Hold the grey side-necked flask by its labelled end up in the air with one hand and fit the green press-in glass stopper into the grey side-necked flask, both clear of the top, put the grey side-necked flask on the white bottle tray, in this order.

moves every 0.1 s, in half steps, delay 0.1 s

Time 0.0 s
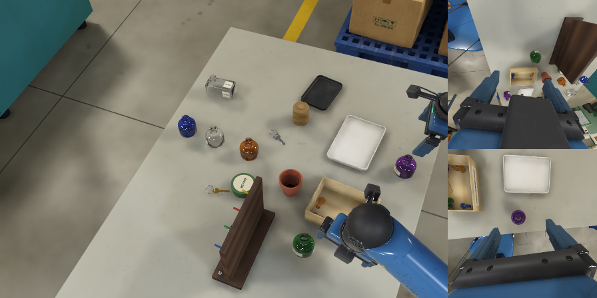C553 R596778455480596519532488594094e653743382 L535756371494595530418478553094e599731309

hold
B500497501
B501490504
L501500502 B501480509
B502470513
B503462516
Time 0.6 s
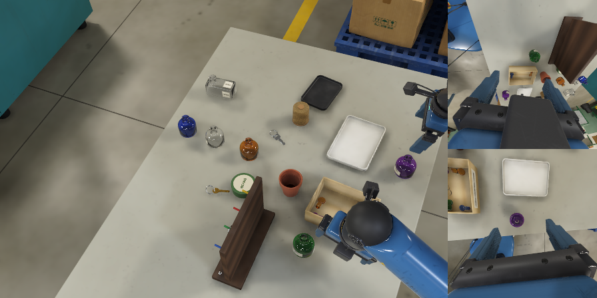C553 R593777460480596519529487595094e652743389 L535756374494595531417478550094e599731316

B503456519
B503452521
B504449522
B504449522
B504450522
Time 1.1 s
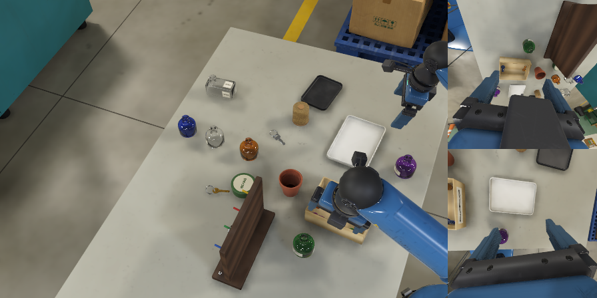C553 R584778483478596517522488597094e648743415 L532756392491595530413478544094e601731337

B504454521
B503459518
B502466515
B502474511
B501484507
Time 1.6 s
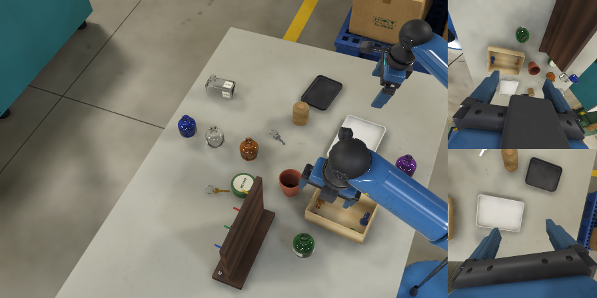C553 R574778499477596515515488598094e643743435 L528756406489595529410478538094e601731355

hold
hold
hold
hold
hold
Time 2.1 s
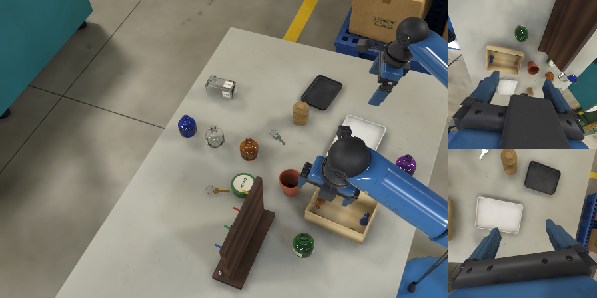C553 R574777498477596516515487598094e642743436 L528756404489595529410478538094e601731355

hold
hold
hold
hold
hold
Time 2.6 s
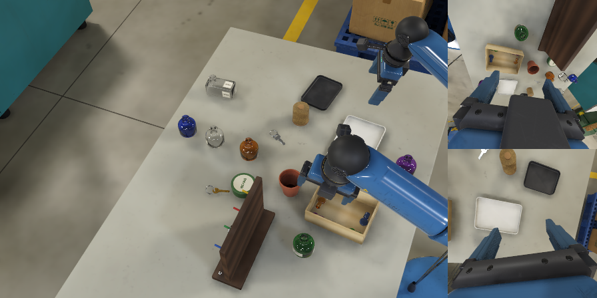C553 R574778499477596516515488598094e642743436 L528756406489595529410478538094e601731356

L504502500498508501460
L509508504496516502460
L513514507495524503460
L515516508494530505460
L518518509494534505473
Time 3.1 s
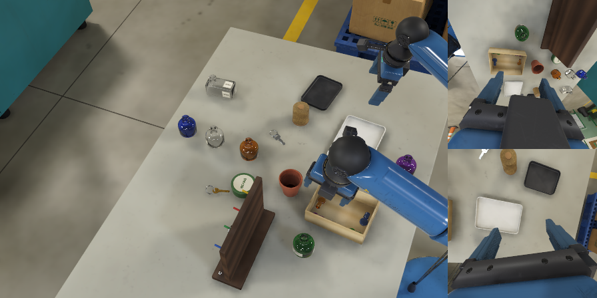C553 R574778499477596516515488598094e642743436 L531760407492596527420478556056e602731356

L519518506494536505500
L519518506492536506500
L519518506491536505500
L518518509493536504500
L518518509494536505500
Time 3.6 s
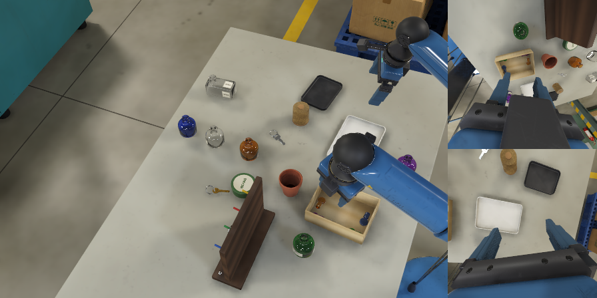C553 R574778499477596516515487598094e642743436 L536764409496597522443479580050e605732357

L517518507492536506500
L517520507492536506500
L519520506493536504500
L519518506493536504500
L517518507494536505500
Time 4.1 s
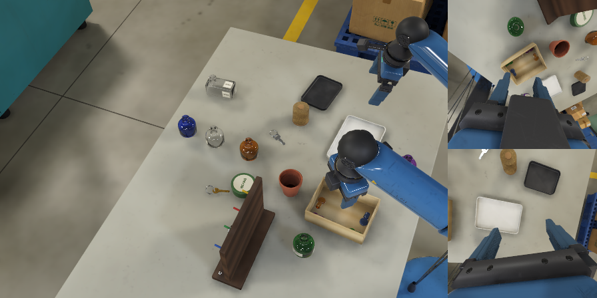C553 R574778499477596516515487598094e642743436 L541770411498599517475483595050e607733359

L517518507494536505500
L517518507492536506500
L517518507492536506500
L518518509493536504500
L517518507493536504500
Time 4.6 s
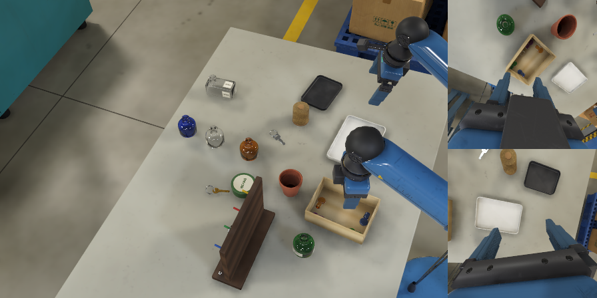C553 R574778499477596516515488598094e642743436 L546775413497599510510490599050e610733360

L517518507492536506500
L517520507492536506500
L514518506494534505500
L514516506494532505500
L512512505495524503500
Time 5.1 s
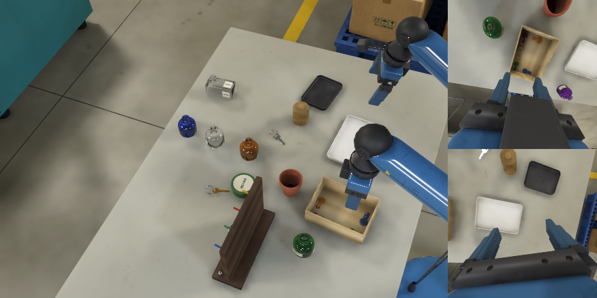C553 R574778499477596516515488598094e642743436 L550781415494600504545499589050e613735361

L509508504496516502500
L503504501498508501500
hold
L500498500
hold
hold
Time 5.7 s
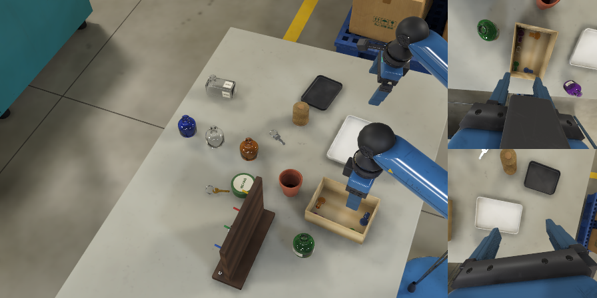C553 R574778499477596516515488598094e642743436 L551781415494600503549500587050e614735361

hold
R500504500 L500504500
R500516500e500518500 L500518500e502518499
R500534500e500536500 L500534500e502536499
R500546500e500544500 L499546498e502544499
R500548500e502542499 L500548500e502542499
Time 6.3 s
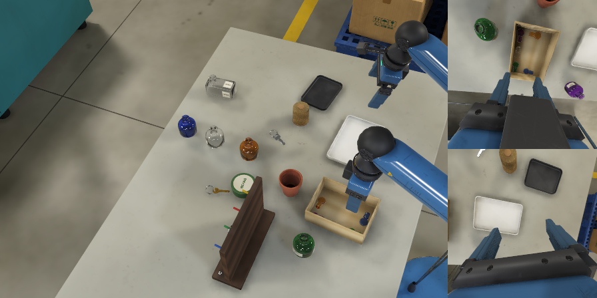C553 R574783499477596516515488598094e642750436 L551787415494600503549500587050e614741361

R500548500e502540499 L500548500e502542499
R500538500e500540500 L500538500e500540500
R502524499e496538502 L500524500e500538500
hold
R500500500
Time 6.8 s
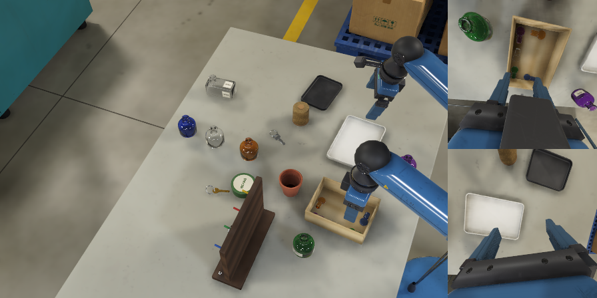C553 R574793499477596516515488598094e642759436 L551797415494600503549500587050e614751361

hold
hold
hold
L501516497498500496480
L502536495495500491500
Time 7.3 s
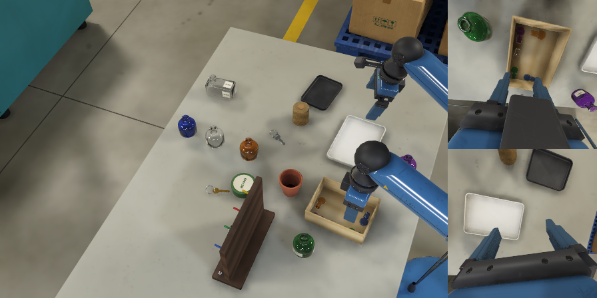C553 R574793499477596516515488598094e642759436 L551798415495600503549500587050e614750361

L501550497495500491500
L500554500497500495500
L502554499
L501546497
L500530496
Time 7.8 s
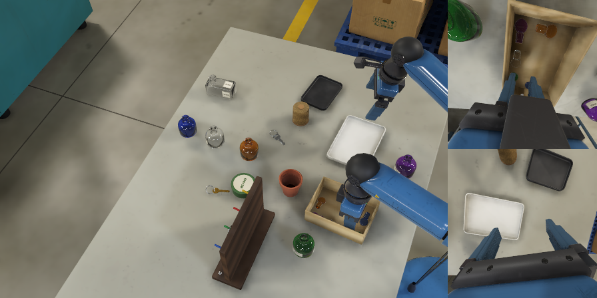C553 R574793499477596516515488598094e642759436 L551812414500600500549500587030e612749362

L499514498504500498500
L501504502511500495500
L503500505520500490500
L505498509526500485500
L505496511531500482500
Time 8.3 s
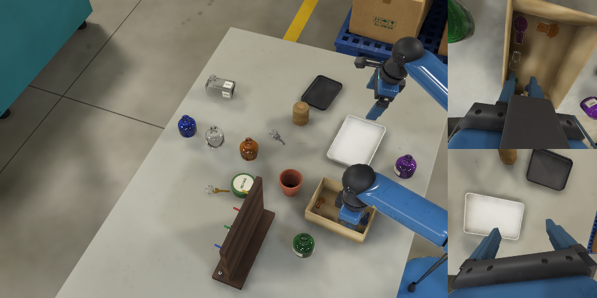C553 R574793499477596516515488598094e642759436 L551813415507599513549485586031e611749360

L505494511536500482500
L507494510534500483500
L507496510531500482500
L505496509528500484500
L504498507521500489500
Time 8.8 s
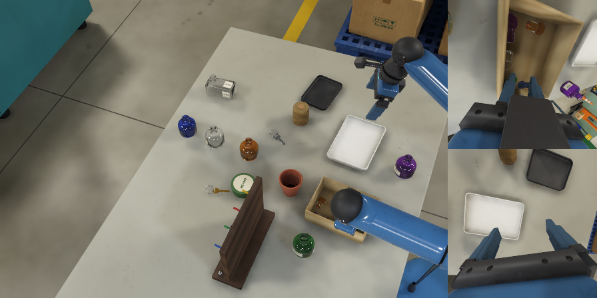C553 R574793499477596516515488598094e642759436 L553811418523588541544453577030e608750355

L505500504514500493500
L504502503
L501502502
L500492500496500502500
L499484498490500507500
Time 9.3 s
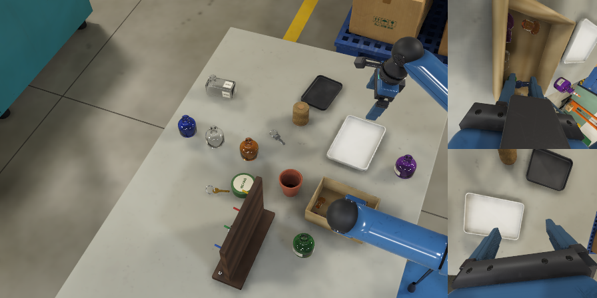C553 R574793499477596516515488598094e642759436 L553810418524586544543450575030e608750354

L497488495484500513500
L496498493477498516500
L496504493475498517500
L495504491474500520500
L495504491474500520500
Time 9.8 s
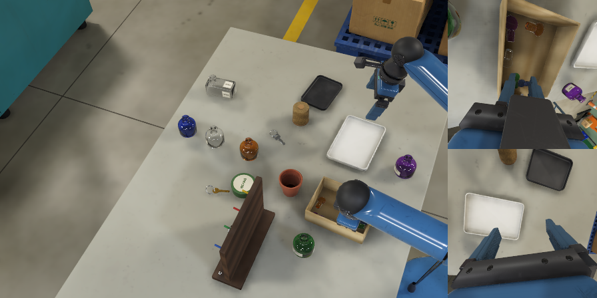C553 R574793499477596516515488598094e642759436 L552810416511596526548472583030e612751356

L495502491476498519500
L494502492475498517500
L496502493477500516500
L497500495484500513500
L498500496490500507500
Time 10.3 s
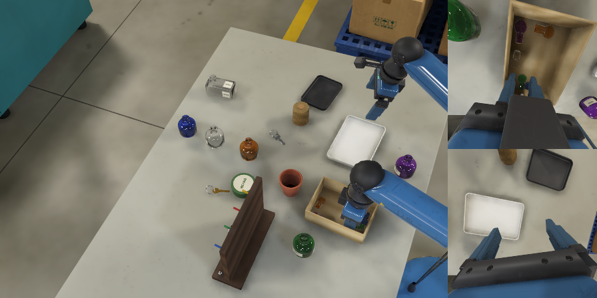C553 R574793499477596516515488598094e642759436 L551810414495600506550497587030e615751359

hold
L500500500498500501500
hold
hold
hold
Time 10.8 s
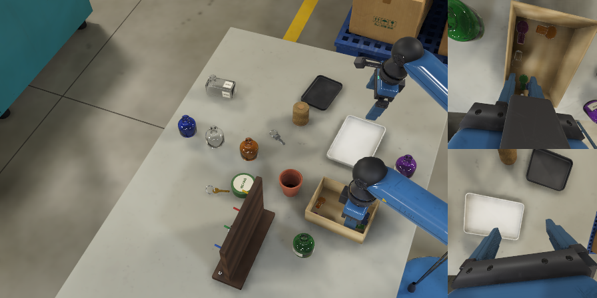C553 R574793499477596516515488598094e642759436 L551810414494600503549500587030e615751360

hold
hold
hold
hold
hold
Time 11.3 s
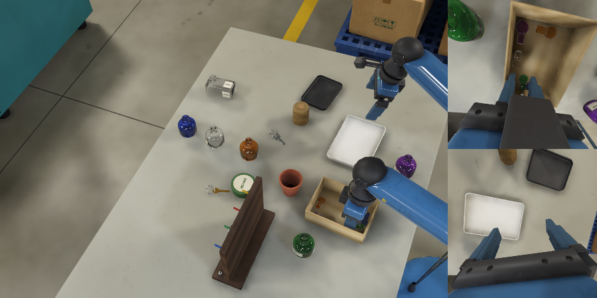C553 R574793499477596516515488598094e642759436 L551810414494600503549500587030e615751360

hold
hold
L500500500500498500500
L500504500500494500500
L501506502500486500500
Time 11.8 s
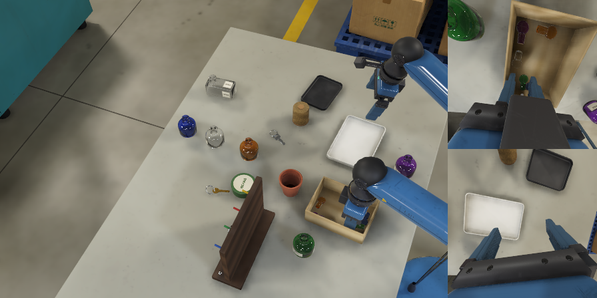C553 R574793499477596516515488598094e642759436 L551811414494600503546500589030e615751360

L500510504500480500500
L500512504500476500500
L501520502500484500500
L501524502500494500500
L500516500
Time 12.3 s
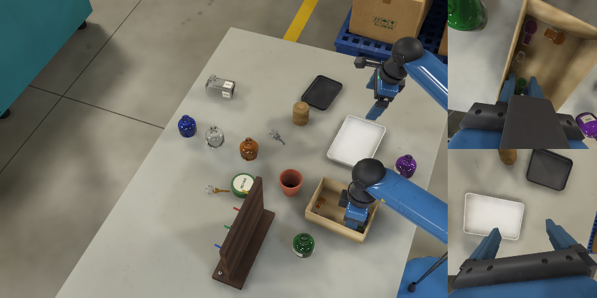C553 R574793499477596516515488598094e642759436 L551816415494600502534500594030e614750361

hold
L502500499
L502500499500500500470
hold
hold
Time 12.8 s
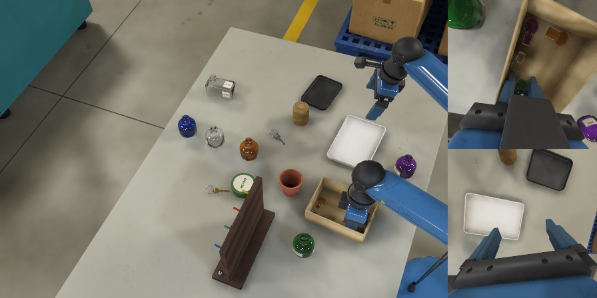C553 R574793499477596516515488598094e642759436 L551816415493600502534500594022e614750361

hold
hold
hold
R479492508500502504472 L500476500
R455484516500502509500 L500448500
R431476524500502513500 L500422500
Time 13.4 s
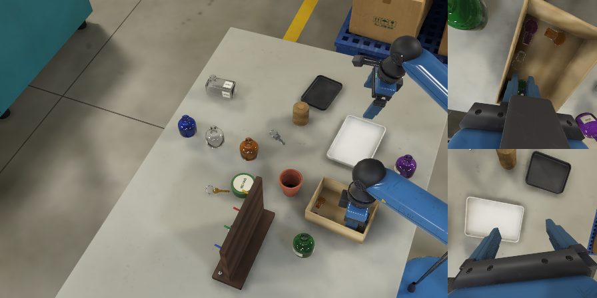C553 R569791501474595516516488598090e640759439 L551810415493600502534500594021e615751361

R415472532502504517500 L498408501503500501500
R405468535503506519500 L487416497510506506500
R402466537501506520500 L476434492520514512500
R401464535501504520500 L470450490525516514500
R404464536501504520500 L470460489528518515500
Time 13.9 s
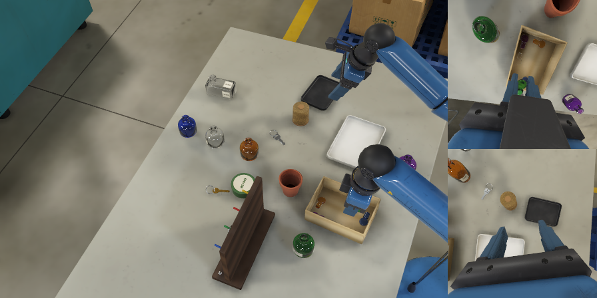C553 R541782511458589519523490597066e625758452 L546789414485597519543489589021e616752356

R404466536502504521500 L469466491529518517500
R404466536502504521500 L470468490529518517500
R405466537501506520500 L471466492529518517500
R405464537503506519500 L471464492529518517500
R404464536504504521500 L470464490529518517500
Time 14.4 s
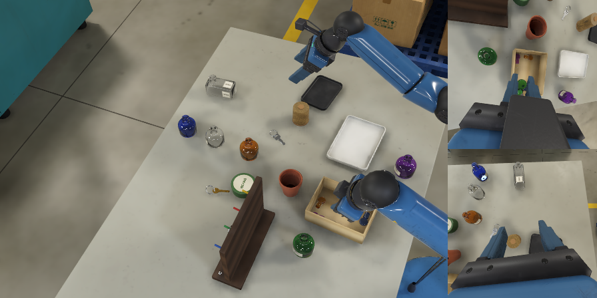C553 R516774521445580522529493596066e609753462 L538781411477586545559476577021e619755348

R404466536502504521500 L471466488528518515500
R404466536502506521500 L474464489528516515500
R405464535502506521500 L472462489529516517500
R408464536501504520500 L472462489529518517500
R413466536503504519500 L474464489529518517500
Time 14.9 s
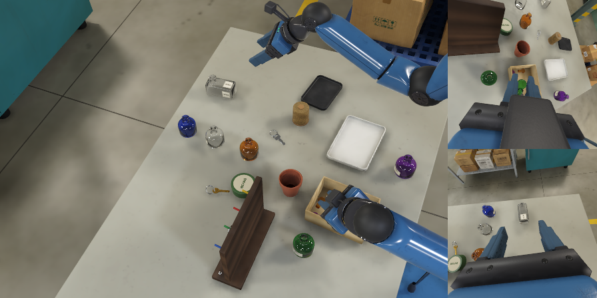C553 R490764530432568526534498594066e594744471 L531771408475567570575468557021e618755343

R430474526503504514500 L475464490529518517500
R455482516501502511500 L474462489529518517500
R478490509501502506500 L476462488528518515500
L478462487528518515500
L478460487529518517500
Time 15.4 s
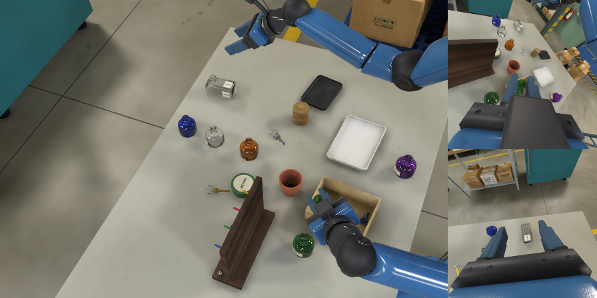C553 R478760535427562528536500593066e587738475 L523759405482539590590469532021e612753340

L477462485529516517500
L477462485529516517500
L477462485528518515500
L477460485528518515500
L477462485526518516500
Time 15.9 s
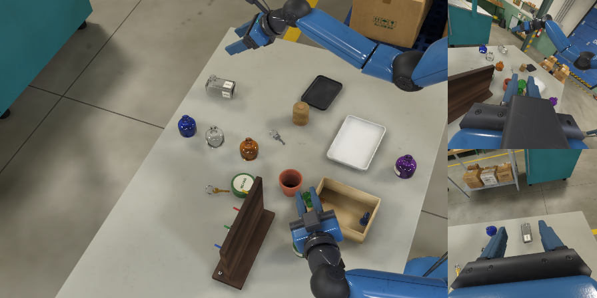C553 R479760535427562528536500593066e587738475 L517750401492513599597476511021e601749338

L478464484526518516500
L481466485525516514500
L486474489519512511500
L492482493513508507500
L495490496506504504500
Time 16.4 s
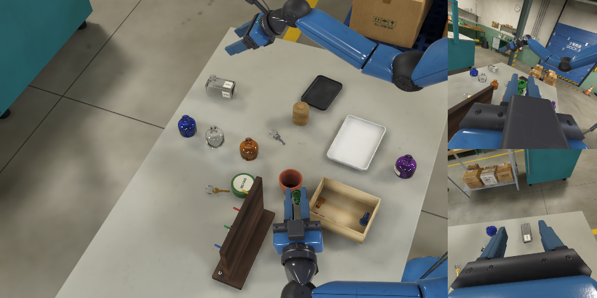C553 R479760535427562528536500593066e587738475 L512742397505493600599488494021e589741336

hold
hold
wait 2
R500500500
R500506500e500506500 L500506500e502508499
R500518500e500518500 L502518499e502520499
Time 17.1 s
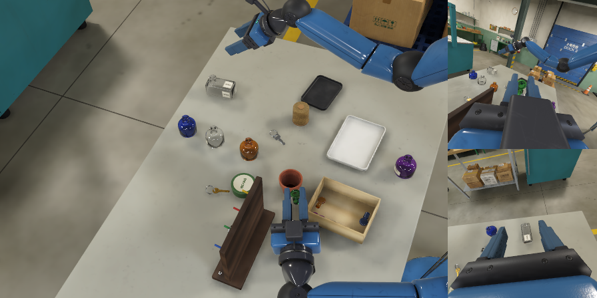C553 R479761535427562528536500593066e587738475 L512742397506493600599488493021e588741336

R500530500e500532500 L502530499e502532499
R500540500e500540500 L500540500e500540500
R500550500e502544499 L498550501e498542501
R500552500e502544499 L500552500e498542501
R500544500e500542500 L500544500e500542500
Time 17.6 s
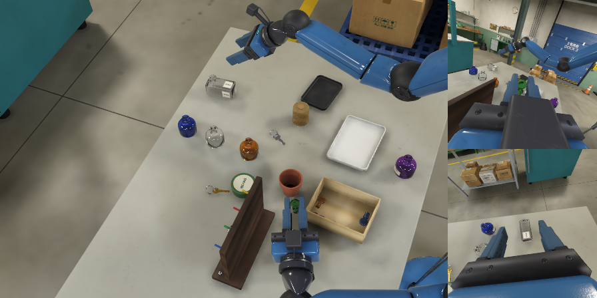C553 R478774535427562528536500593066e587749475 L512756397506492600599488493021e588751336

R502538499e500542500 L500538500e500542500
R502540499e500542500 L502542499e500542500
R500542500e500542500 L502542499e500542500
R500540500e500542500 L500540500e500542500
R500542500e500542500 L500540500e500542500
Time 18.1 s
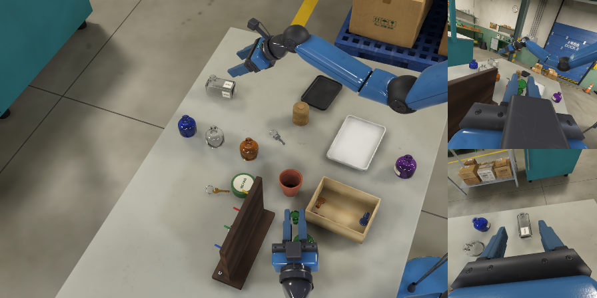C553 R479786535427562528536500593066e587761475 L512767397506493600599488493021e588763336

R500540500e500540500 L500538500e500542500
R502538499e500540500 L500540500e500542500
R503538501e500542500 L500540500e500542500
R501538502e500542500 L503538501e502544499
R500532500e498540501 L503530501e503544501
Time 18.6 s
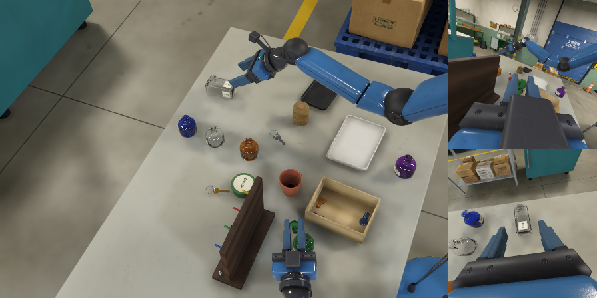C553 R479797535427562528536500593066e587772475 L512778397506493600599488493021e588775336

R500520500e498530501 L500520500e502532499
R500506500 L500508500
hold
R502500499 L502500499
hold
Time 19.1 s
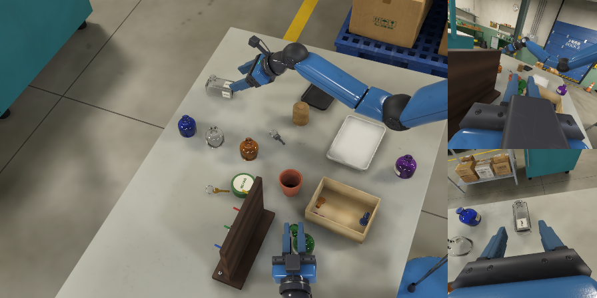C553 R479798535427562528536500593066e587776475 L512780397506492600599488493021e589779336

hold
R488520504
R474540506
R459550512500498500500
R448554517
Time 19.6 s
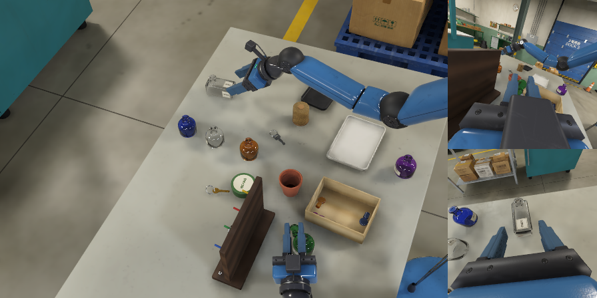C553 R473806536427562528535500594066e583772477 L512780397506493600599488493021e589779336

R453546517
R466532513
R481516507
hold
hold
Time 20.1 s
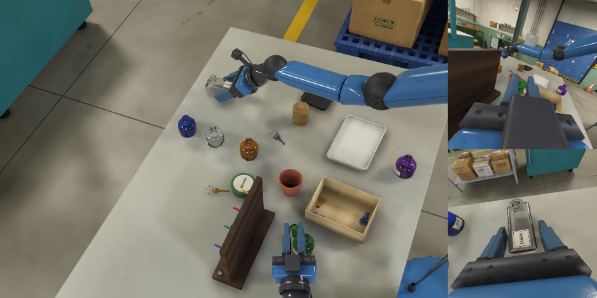C553 R465814539427562527535500594066e575761481 L512780397506492600599488493021e589779336

R502498499500500500460
R500500500500500500460
R500500500500500500460
R500498500500500500460
R502498499500500500460
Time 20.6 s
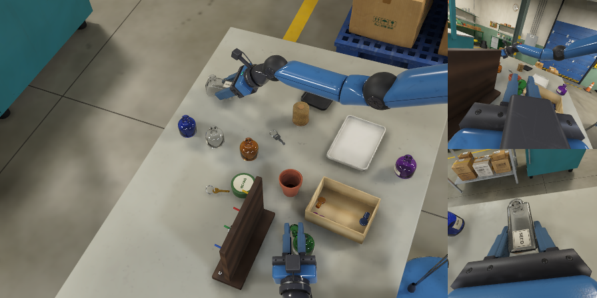C553 R465814539427562527535500594048e575761481 L512780397506493600599488493021e589779336

R500498500500500500490
R500498500500500500490
R500498500500500500490
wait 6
R502498499
hold
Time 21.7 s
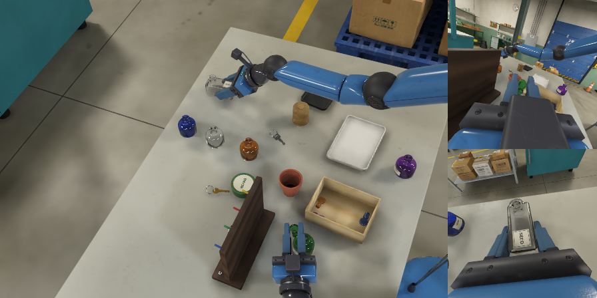C553 R465814539427563527535500594048e575761481 L512780397506493600599488493021e589779336

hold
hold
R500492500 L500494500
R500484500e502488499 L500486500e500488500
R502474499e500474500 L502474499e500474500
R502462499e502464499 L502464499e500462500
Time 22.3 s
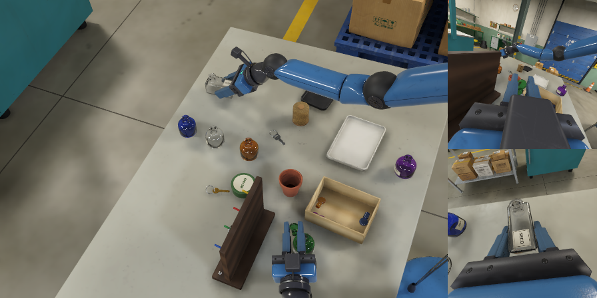C553 R465810539427562527535500594048e575759481 L512777397506492600599488493021e589776336

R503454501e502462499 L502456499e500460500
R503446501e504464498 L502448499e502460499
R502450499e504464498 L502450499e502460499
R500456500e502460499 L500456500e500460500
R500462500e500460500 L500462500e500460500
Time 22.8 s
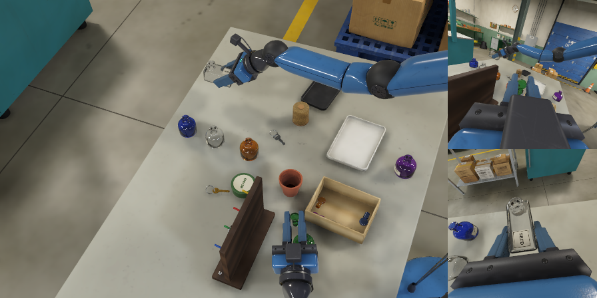C553 R465796539427562527535500594048e575748481 L512763397506493600599488493021e589765336

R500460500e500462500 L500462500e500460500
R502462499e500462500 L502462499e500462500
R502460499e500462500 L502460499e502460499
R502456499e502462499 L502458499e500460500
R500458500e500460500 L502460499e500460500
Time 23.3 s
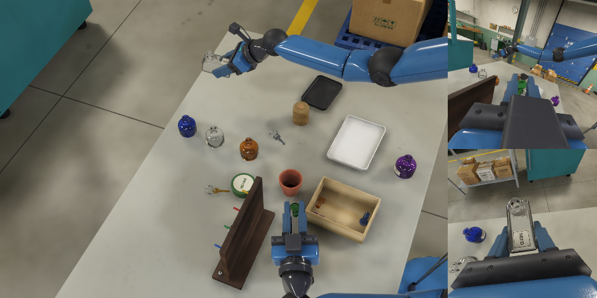C553 R465786539427562527535500594048e575737481 L512753397506493600599488493021e589754336

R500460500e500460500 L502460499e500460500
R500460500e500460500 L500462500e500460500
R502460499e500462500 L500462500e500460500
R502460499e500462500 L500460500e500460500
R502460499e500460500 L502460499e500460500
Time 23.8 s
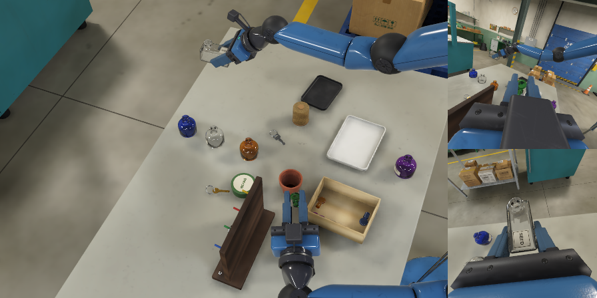C553 R465776539427563527535500594048e575726481 L512742397506493600599488493021e589743336

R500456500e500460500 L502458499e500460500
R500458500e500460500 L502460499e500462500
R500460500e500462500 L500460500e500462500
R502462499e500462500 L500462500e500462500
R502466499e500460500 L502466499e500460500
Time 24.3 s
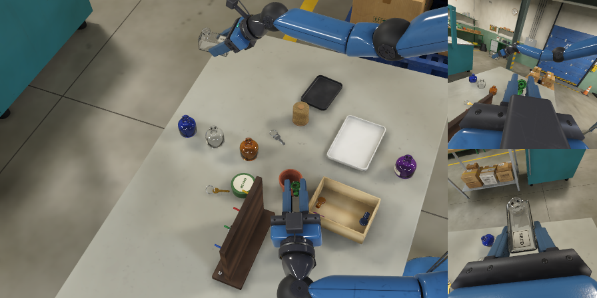C553 R465765539427562527535500594048e575715481 L512731397506493600599488493021e589732336

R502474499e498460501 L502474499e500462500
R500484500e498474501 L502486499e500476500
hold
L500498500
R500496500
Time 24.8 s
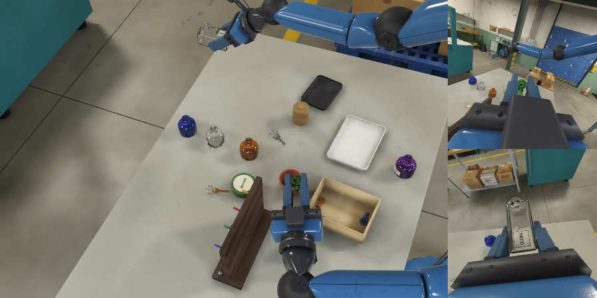C553 R465762539427563527535500594048e575710481 L512728397506493600599488493021e589727336

hold
hold
R511496477498492501500
R519496450498484501500
R528494423498474501500
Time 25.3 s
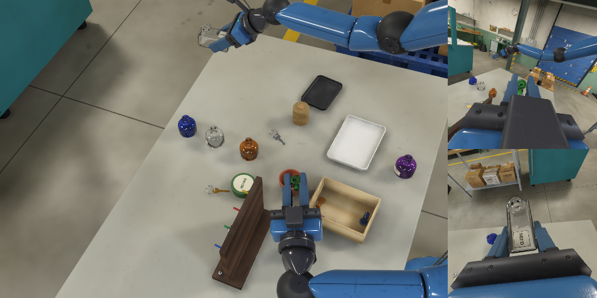C553 R467761534425563523530501596048e579715478 L512728397506493600599488493021e589727336

R534492404496466500500
R539492395496462500500
R540492394496462500500
R542494393495462498500
R542494393495462498500
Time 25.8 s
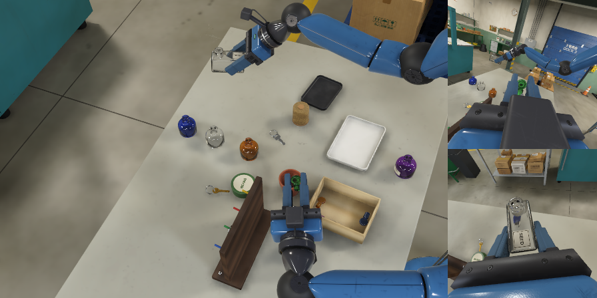C553 R479760504423564492493505600048e592730469 L512728397506492600599488493021e589727336

R540492394496462500500
R541492391496462500500
R542492393495462498500
R545492394495460498500
R545492394496460500500
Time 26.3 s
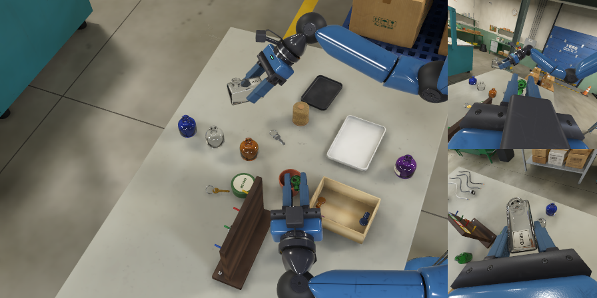C553 R490758477431564466462508592048e600736461 L512728397506492600599488493021e589727336

R545494394496462500500
R545494394493462499500
R546492396493462499500
R548492395495462498500
R548492395495462498500
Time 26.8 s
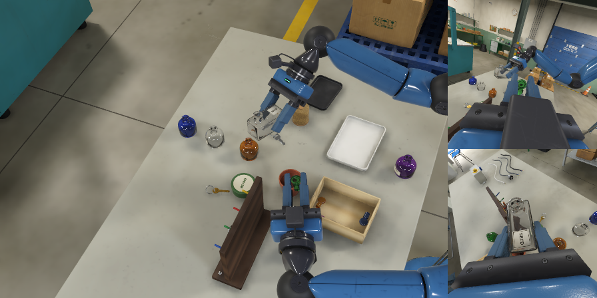C553 R503756446450562440430512570048e605739455 L512728397506493600599488493021e589727336

R548492395495462498500
R547492398496462500500
R548494399495462498500
R546492405495464498500 L501498502
R535494424496470500500 L499494516501500497500
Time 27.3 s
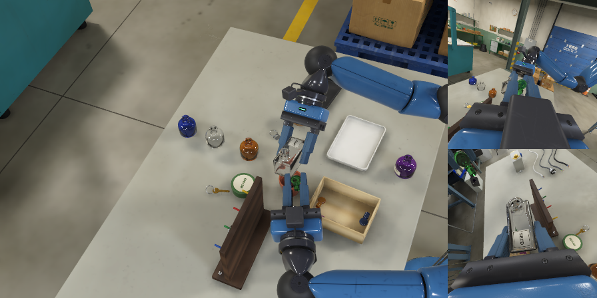C553 R516755419474560424411515543048e607741449 L512728398506492600599488493021e589727336

R525496447497480499500 L500490531500500496500
R513496473497490499500 L500490549499500494500
L501492560499500494500
L504500552500500496500
L504508534
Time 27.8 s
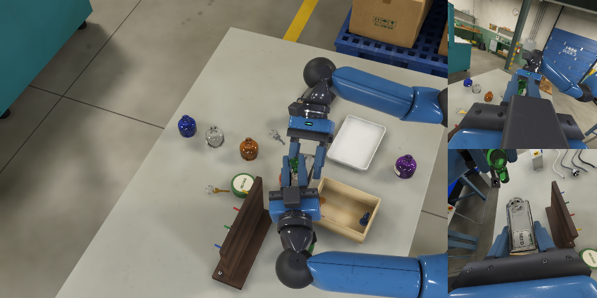C553 R518755414479559422408516536048e607741447 L512727411506492600598483493021e588726341

L504506516
hold
L501500497
hold
L501500502
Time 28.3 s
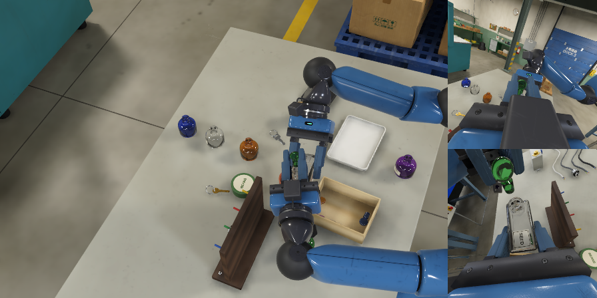C553 R518755414479559422408516536048e607741447 L512727411506492600598483493021e588727342

L502508504503500501500
L502514504507500501500
L504516503509500500500
L503514501507500501500
L503508501
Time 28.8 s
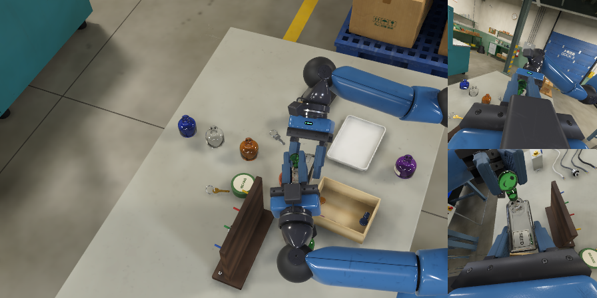C553 R518755414479559422408516536048e607741447 L513731412506487599598484492021e588726343

hold
hold
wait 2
L502506499502500499500
L503514496504498500500
L504516495
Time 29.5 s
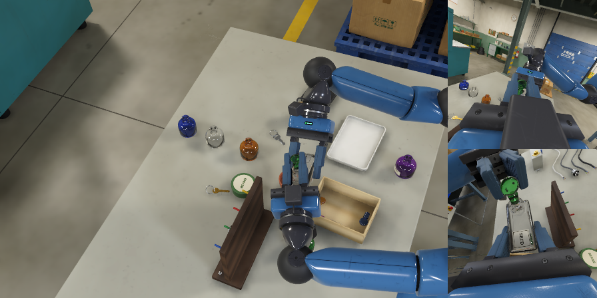C553 R518755414479559422408516536048e607741447 L513732412505486599598484492021e588726343

L504516495502500499500
hold
L500502500
hold
hold
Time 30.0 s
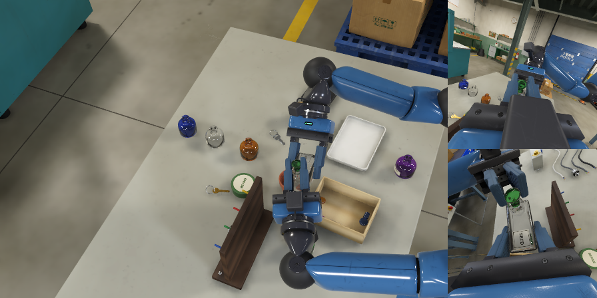C553 R518755414479559422408516536048e607741447 L513735412505484599598484492021e588726343

hold
hold
L502500499500500500513
hold
hold
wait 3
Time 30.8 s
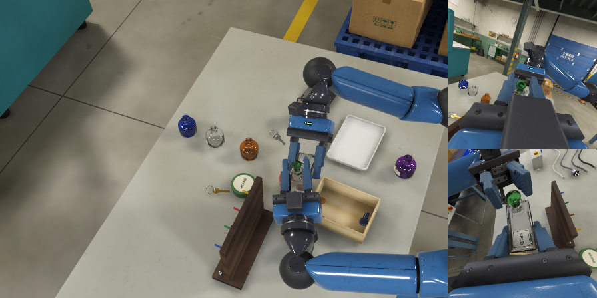C553 R518755414479559422408516536048e606741447 L514735412505484599598484492034e588726343

L500500487
L499506458499500498500
L497510445496500488500
L498510452494500476500
L499508467493500468540
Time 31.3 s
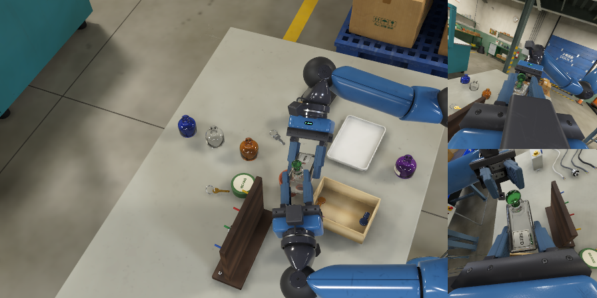C553 R518755414479559422408516536048e607741447 L513737402503486599596474493034e589727339

L500508482492502466540
L501506493492502466540
L500506500492500466540
L500506500492500466540
L501504497492500466539
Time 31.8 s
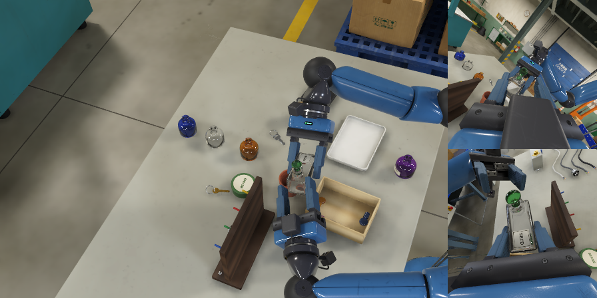C553 R518755414479559422408516536048e606741447 L513739400501494600583444496069e591729337

L501504497492500466500
L502506499492500466500
L502506499492500466500
L502506499492502466500
L502504499492502466500
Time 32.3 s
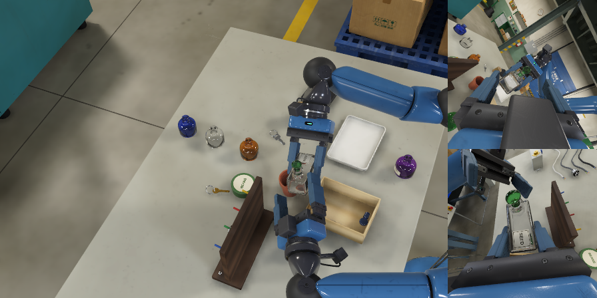C553 R518755414479559422408516536048e606741447 L513741399501502600560420501094e592729337

L501504497492500466500
L501506497492500466500
L502506499492500466500
L502504499492500466500
L502504499492500466500
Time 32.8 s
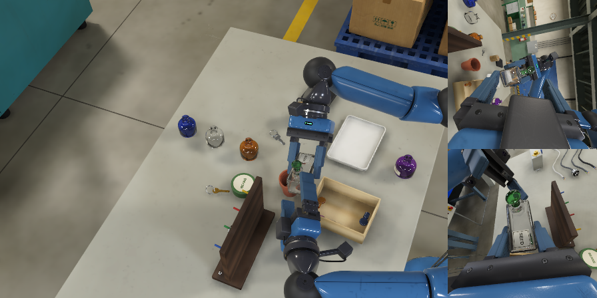C553 R518755414479559422408516536048e606741447 L513742399503510599527404509094e591729337

L502504499493502468500
L504504498493502468500
L501504497492500466500
L503506496493500468500
L504504498494500474500
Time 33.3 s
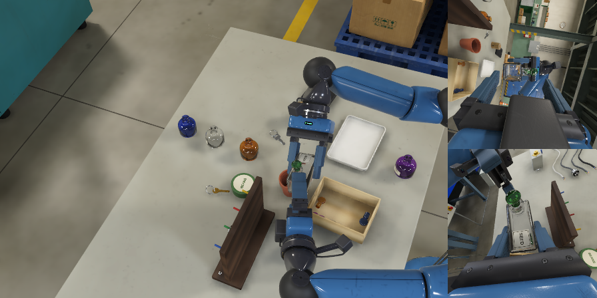C553 R518755414479559422408516536048e607741447 L513744398507515599499401515094e589727337

L502502499494500480500
L500500500496500488500
L500500500500500496500
hold
hold
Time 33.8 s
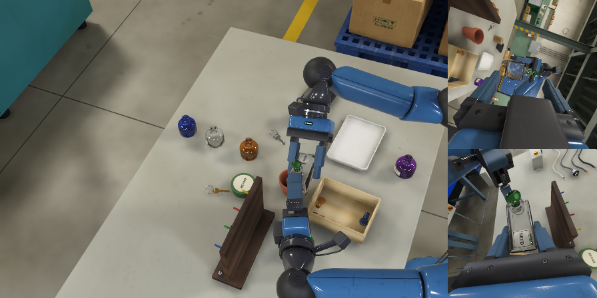C553 R518755414479559422408516536048e607741447 L513744398509516598489402517094e588727337

hold
L504502521
L507506539
L507506544
L504506538
L502504535
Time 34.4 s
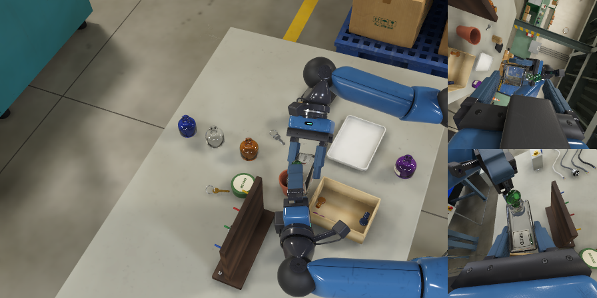C553 R518755414479559422408516536048e607741447 L514746407509516598489402517094e589727341

L504504529
L502502517
hold
hold
hold
L503500501500500500493
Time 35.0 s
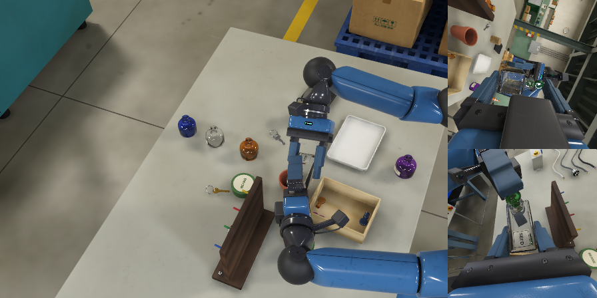C553 R518755414479559422408516536048e606741447 L515746411508516598489402517094e588727342

hold
hold
hold
hold
hold
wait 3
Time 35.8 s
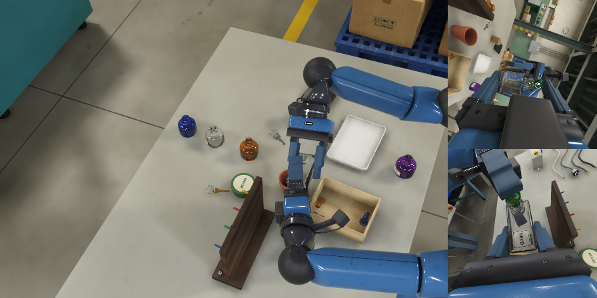C553 R518755414479559422408516536048e607741447 L515746411509516598489402517090e589727342

L500498500500500500493
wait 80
L500500500500500500510
hold
hold
hold
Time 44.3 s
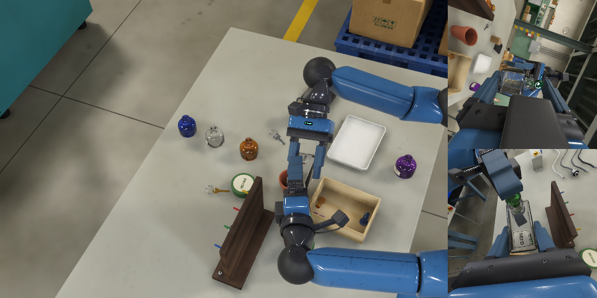C553 R518755414479559422408516537048e607741447 L515746411509516598489402517089e588727342

hold
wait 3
L501496484
L499494467
L496492453
L496488444
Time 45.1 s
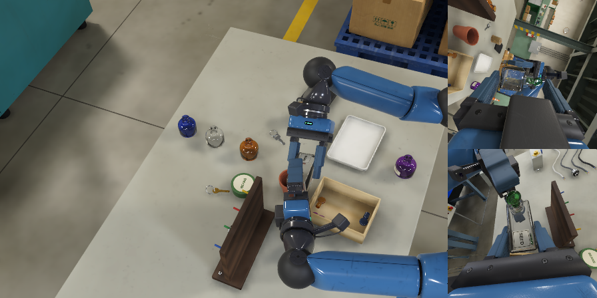C553 R518755414479559422408516536048e606741447 L514745405509517598489402517094e589727340

L496478444
R504500503 L497470450
R511510517503502501500 L497470463
R522522534503506501500 L499476476
R536534553503510501500 L500486491
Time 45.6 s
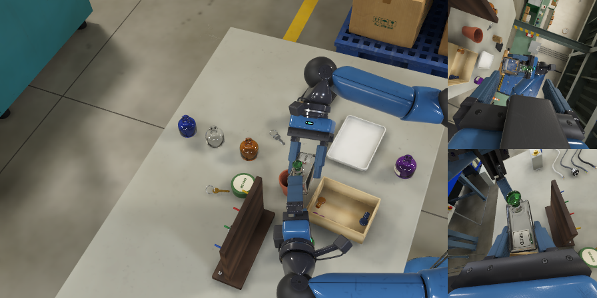C553 R519756416478560423409515538048e610742448 L513739393508517598489402517094e588727335

R545544567505512502500 L501496497
R549550574506514504500
R550550576506514504500
R550552576507514501500
R548552577507514501500
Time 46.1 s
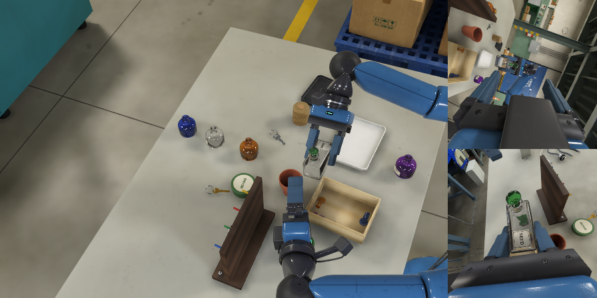C553 R533771438466563430415511551048e626745447 L513738392509517598489402517094e588727335

R548552577507514501500
R548552577508514503500
R548550577508514503500
R550550576507514501500
R551552577507514501500
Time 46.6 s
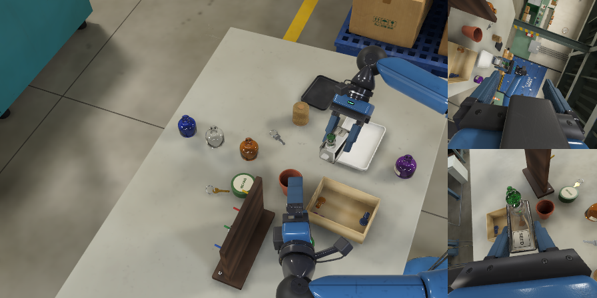C553 R545783457457566438421506561048e634746444 L513738392509517598489402517094e588727335

R548552577508514503500 L500498500
R547550575508514503500
R545548571507512501500
R536538558504510500500
R525526541504508500500
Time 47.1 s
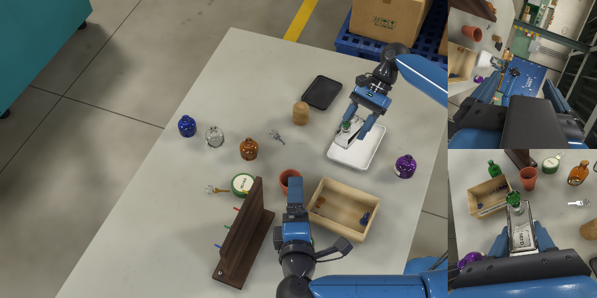C553 R558797477449568448429501571048e635746444 L513738392509517598489402517094e588727335

R513512520
hold
R500500500
hold
R500502500
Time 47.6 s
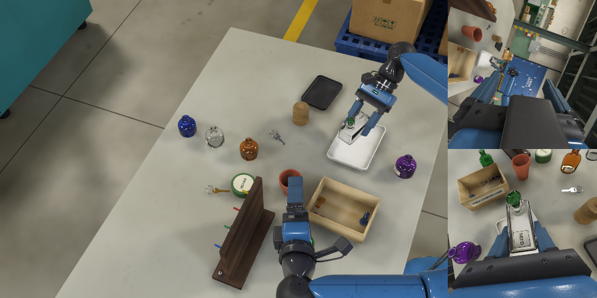C553 R561800481448569450431500573048e635746444 L513738392509516598489402517094e588727335

R501516502
R501532502
R498548501
R498556501
R500544500
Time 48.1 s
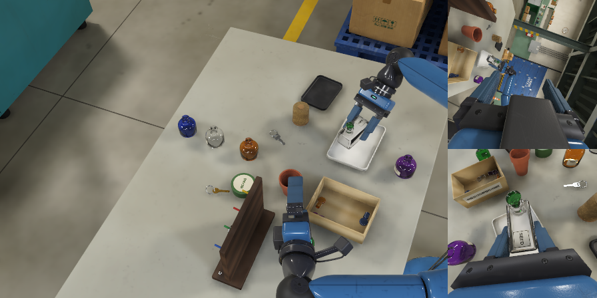C553 R560808481448569450431500572048e633746446 L513738392509517598489402517094e588727335

R503526501
R503510501
R502502499
hold
hold
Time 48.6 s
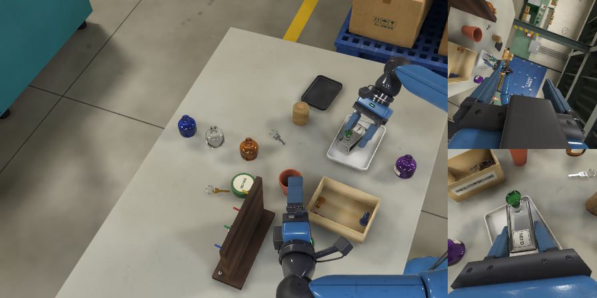C553 R561813481447569450431500573048e633746447 L513738392509517598489402517094e588727335

R499500498498500501512
hold
R500502500500500500500
hold
R501496502
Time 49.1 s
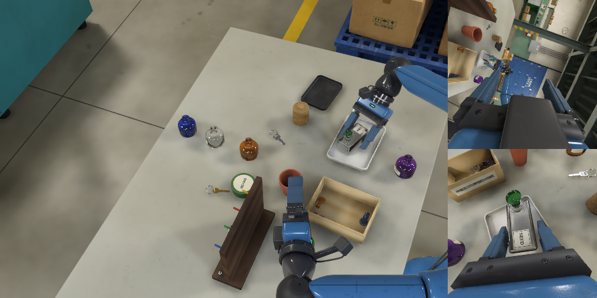C553 R561814481447569450431500573060e633746447 L513738392509517598489402517094e588727335

R509480509
R521464519
R530448528
R533436530
R534432532
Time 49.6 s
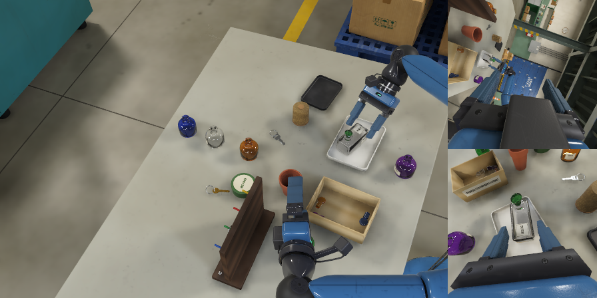C553 R567803486447569450431500573060e634746446 L513738392509516598489402517094e588727335

R533436530
R525450523
R515466517
R507482510
hold
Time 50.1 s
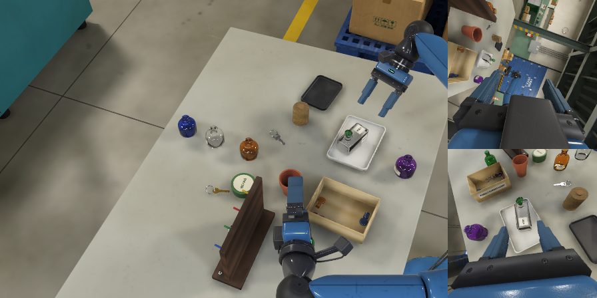C553 R573791492447569450431500573060e634746447 L513738392509517598489402517094e588727335

hold
hold
hold
hold
hold
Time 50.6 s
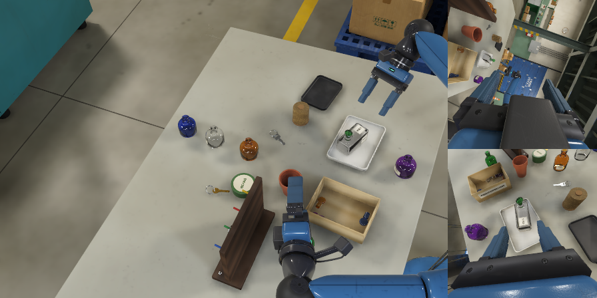C553 R572791492447569450431500573060e634746447 L513738392509517598489402517094e588727335

hold
hold
hold
hold
hold
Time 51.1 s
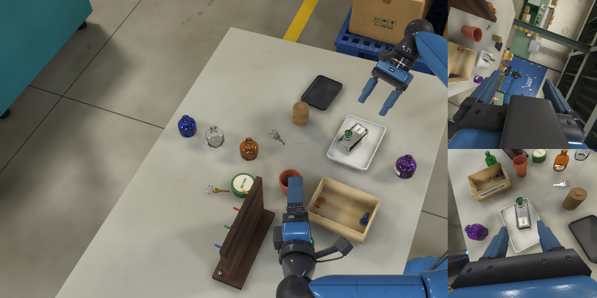C553 R572791492447569450431500573060e634746447 L513738392509517598489402517094e588727335

done
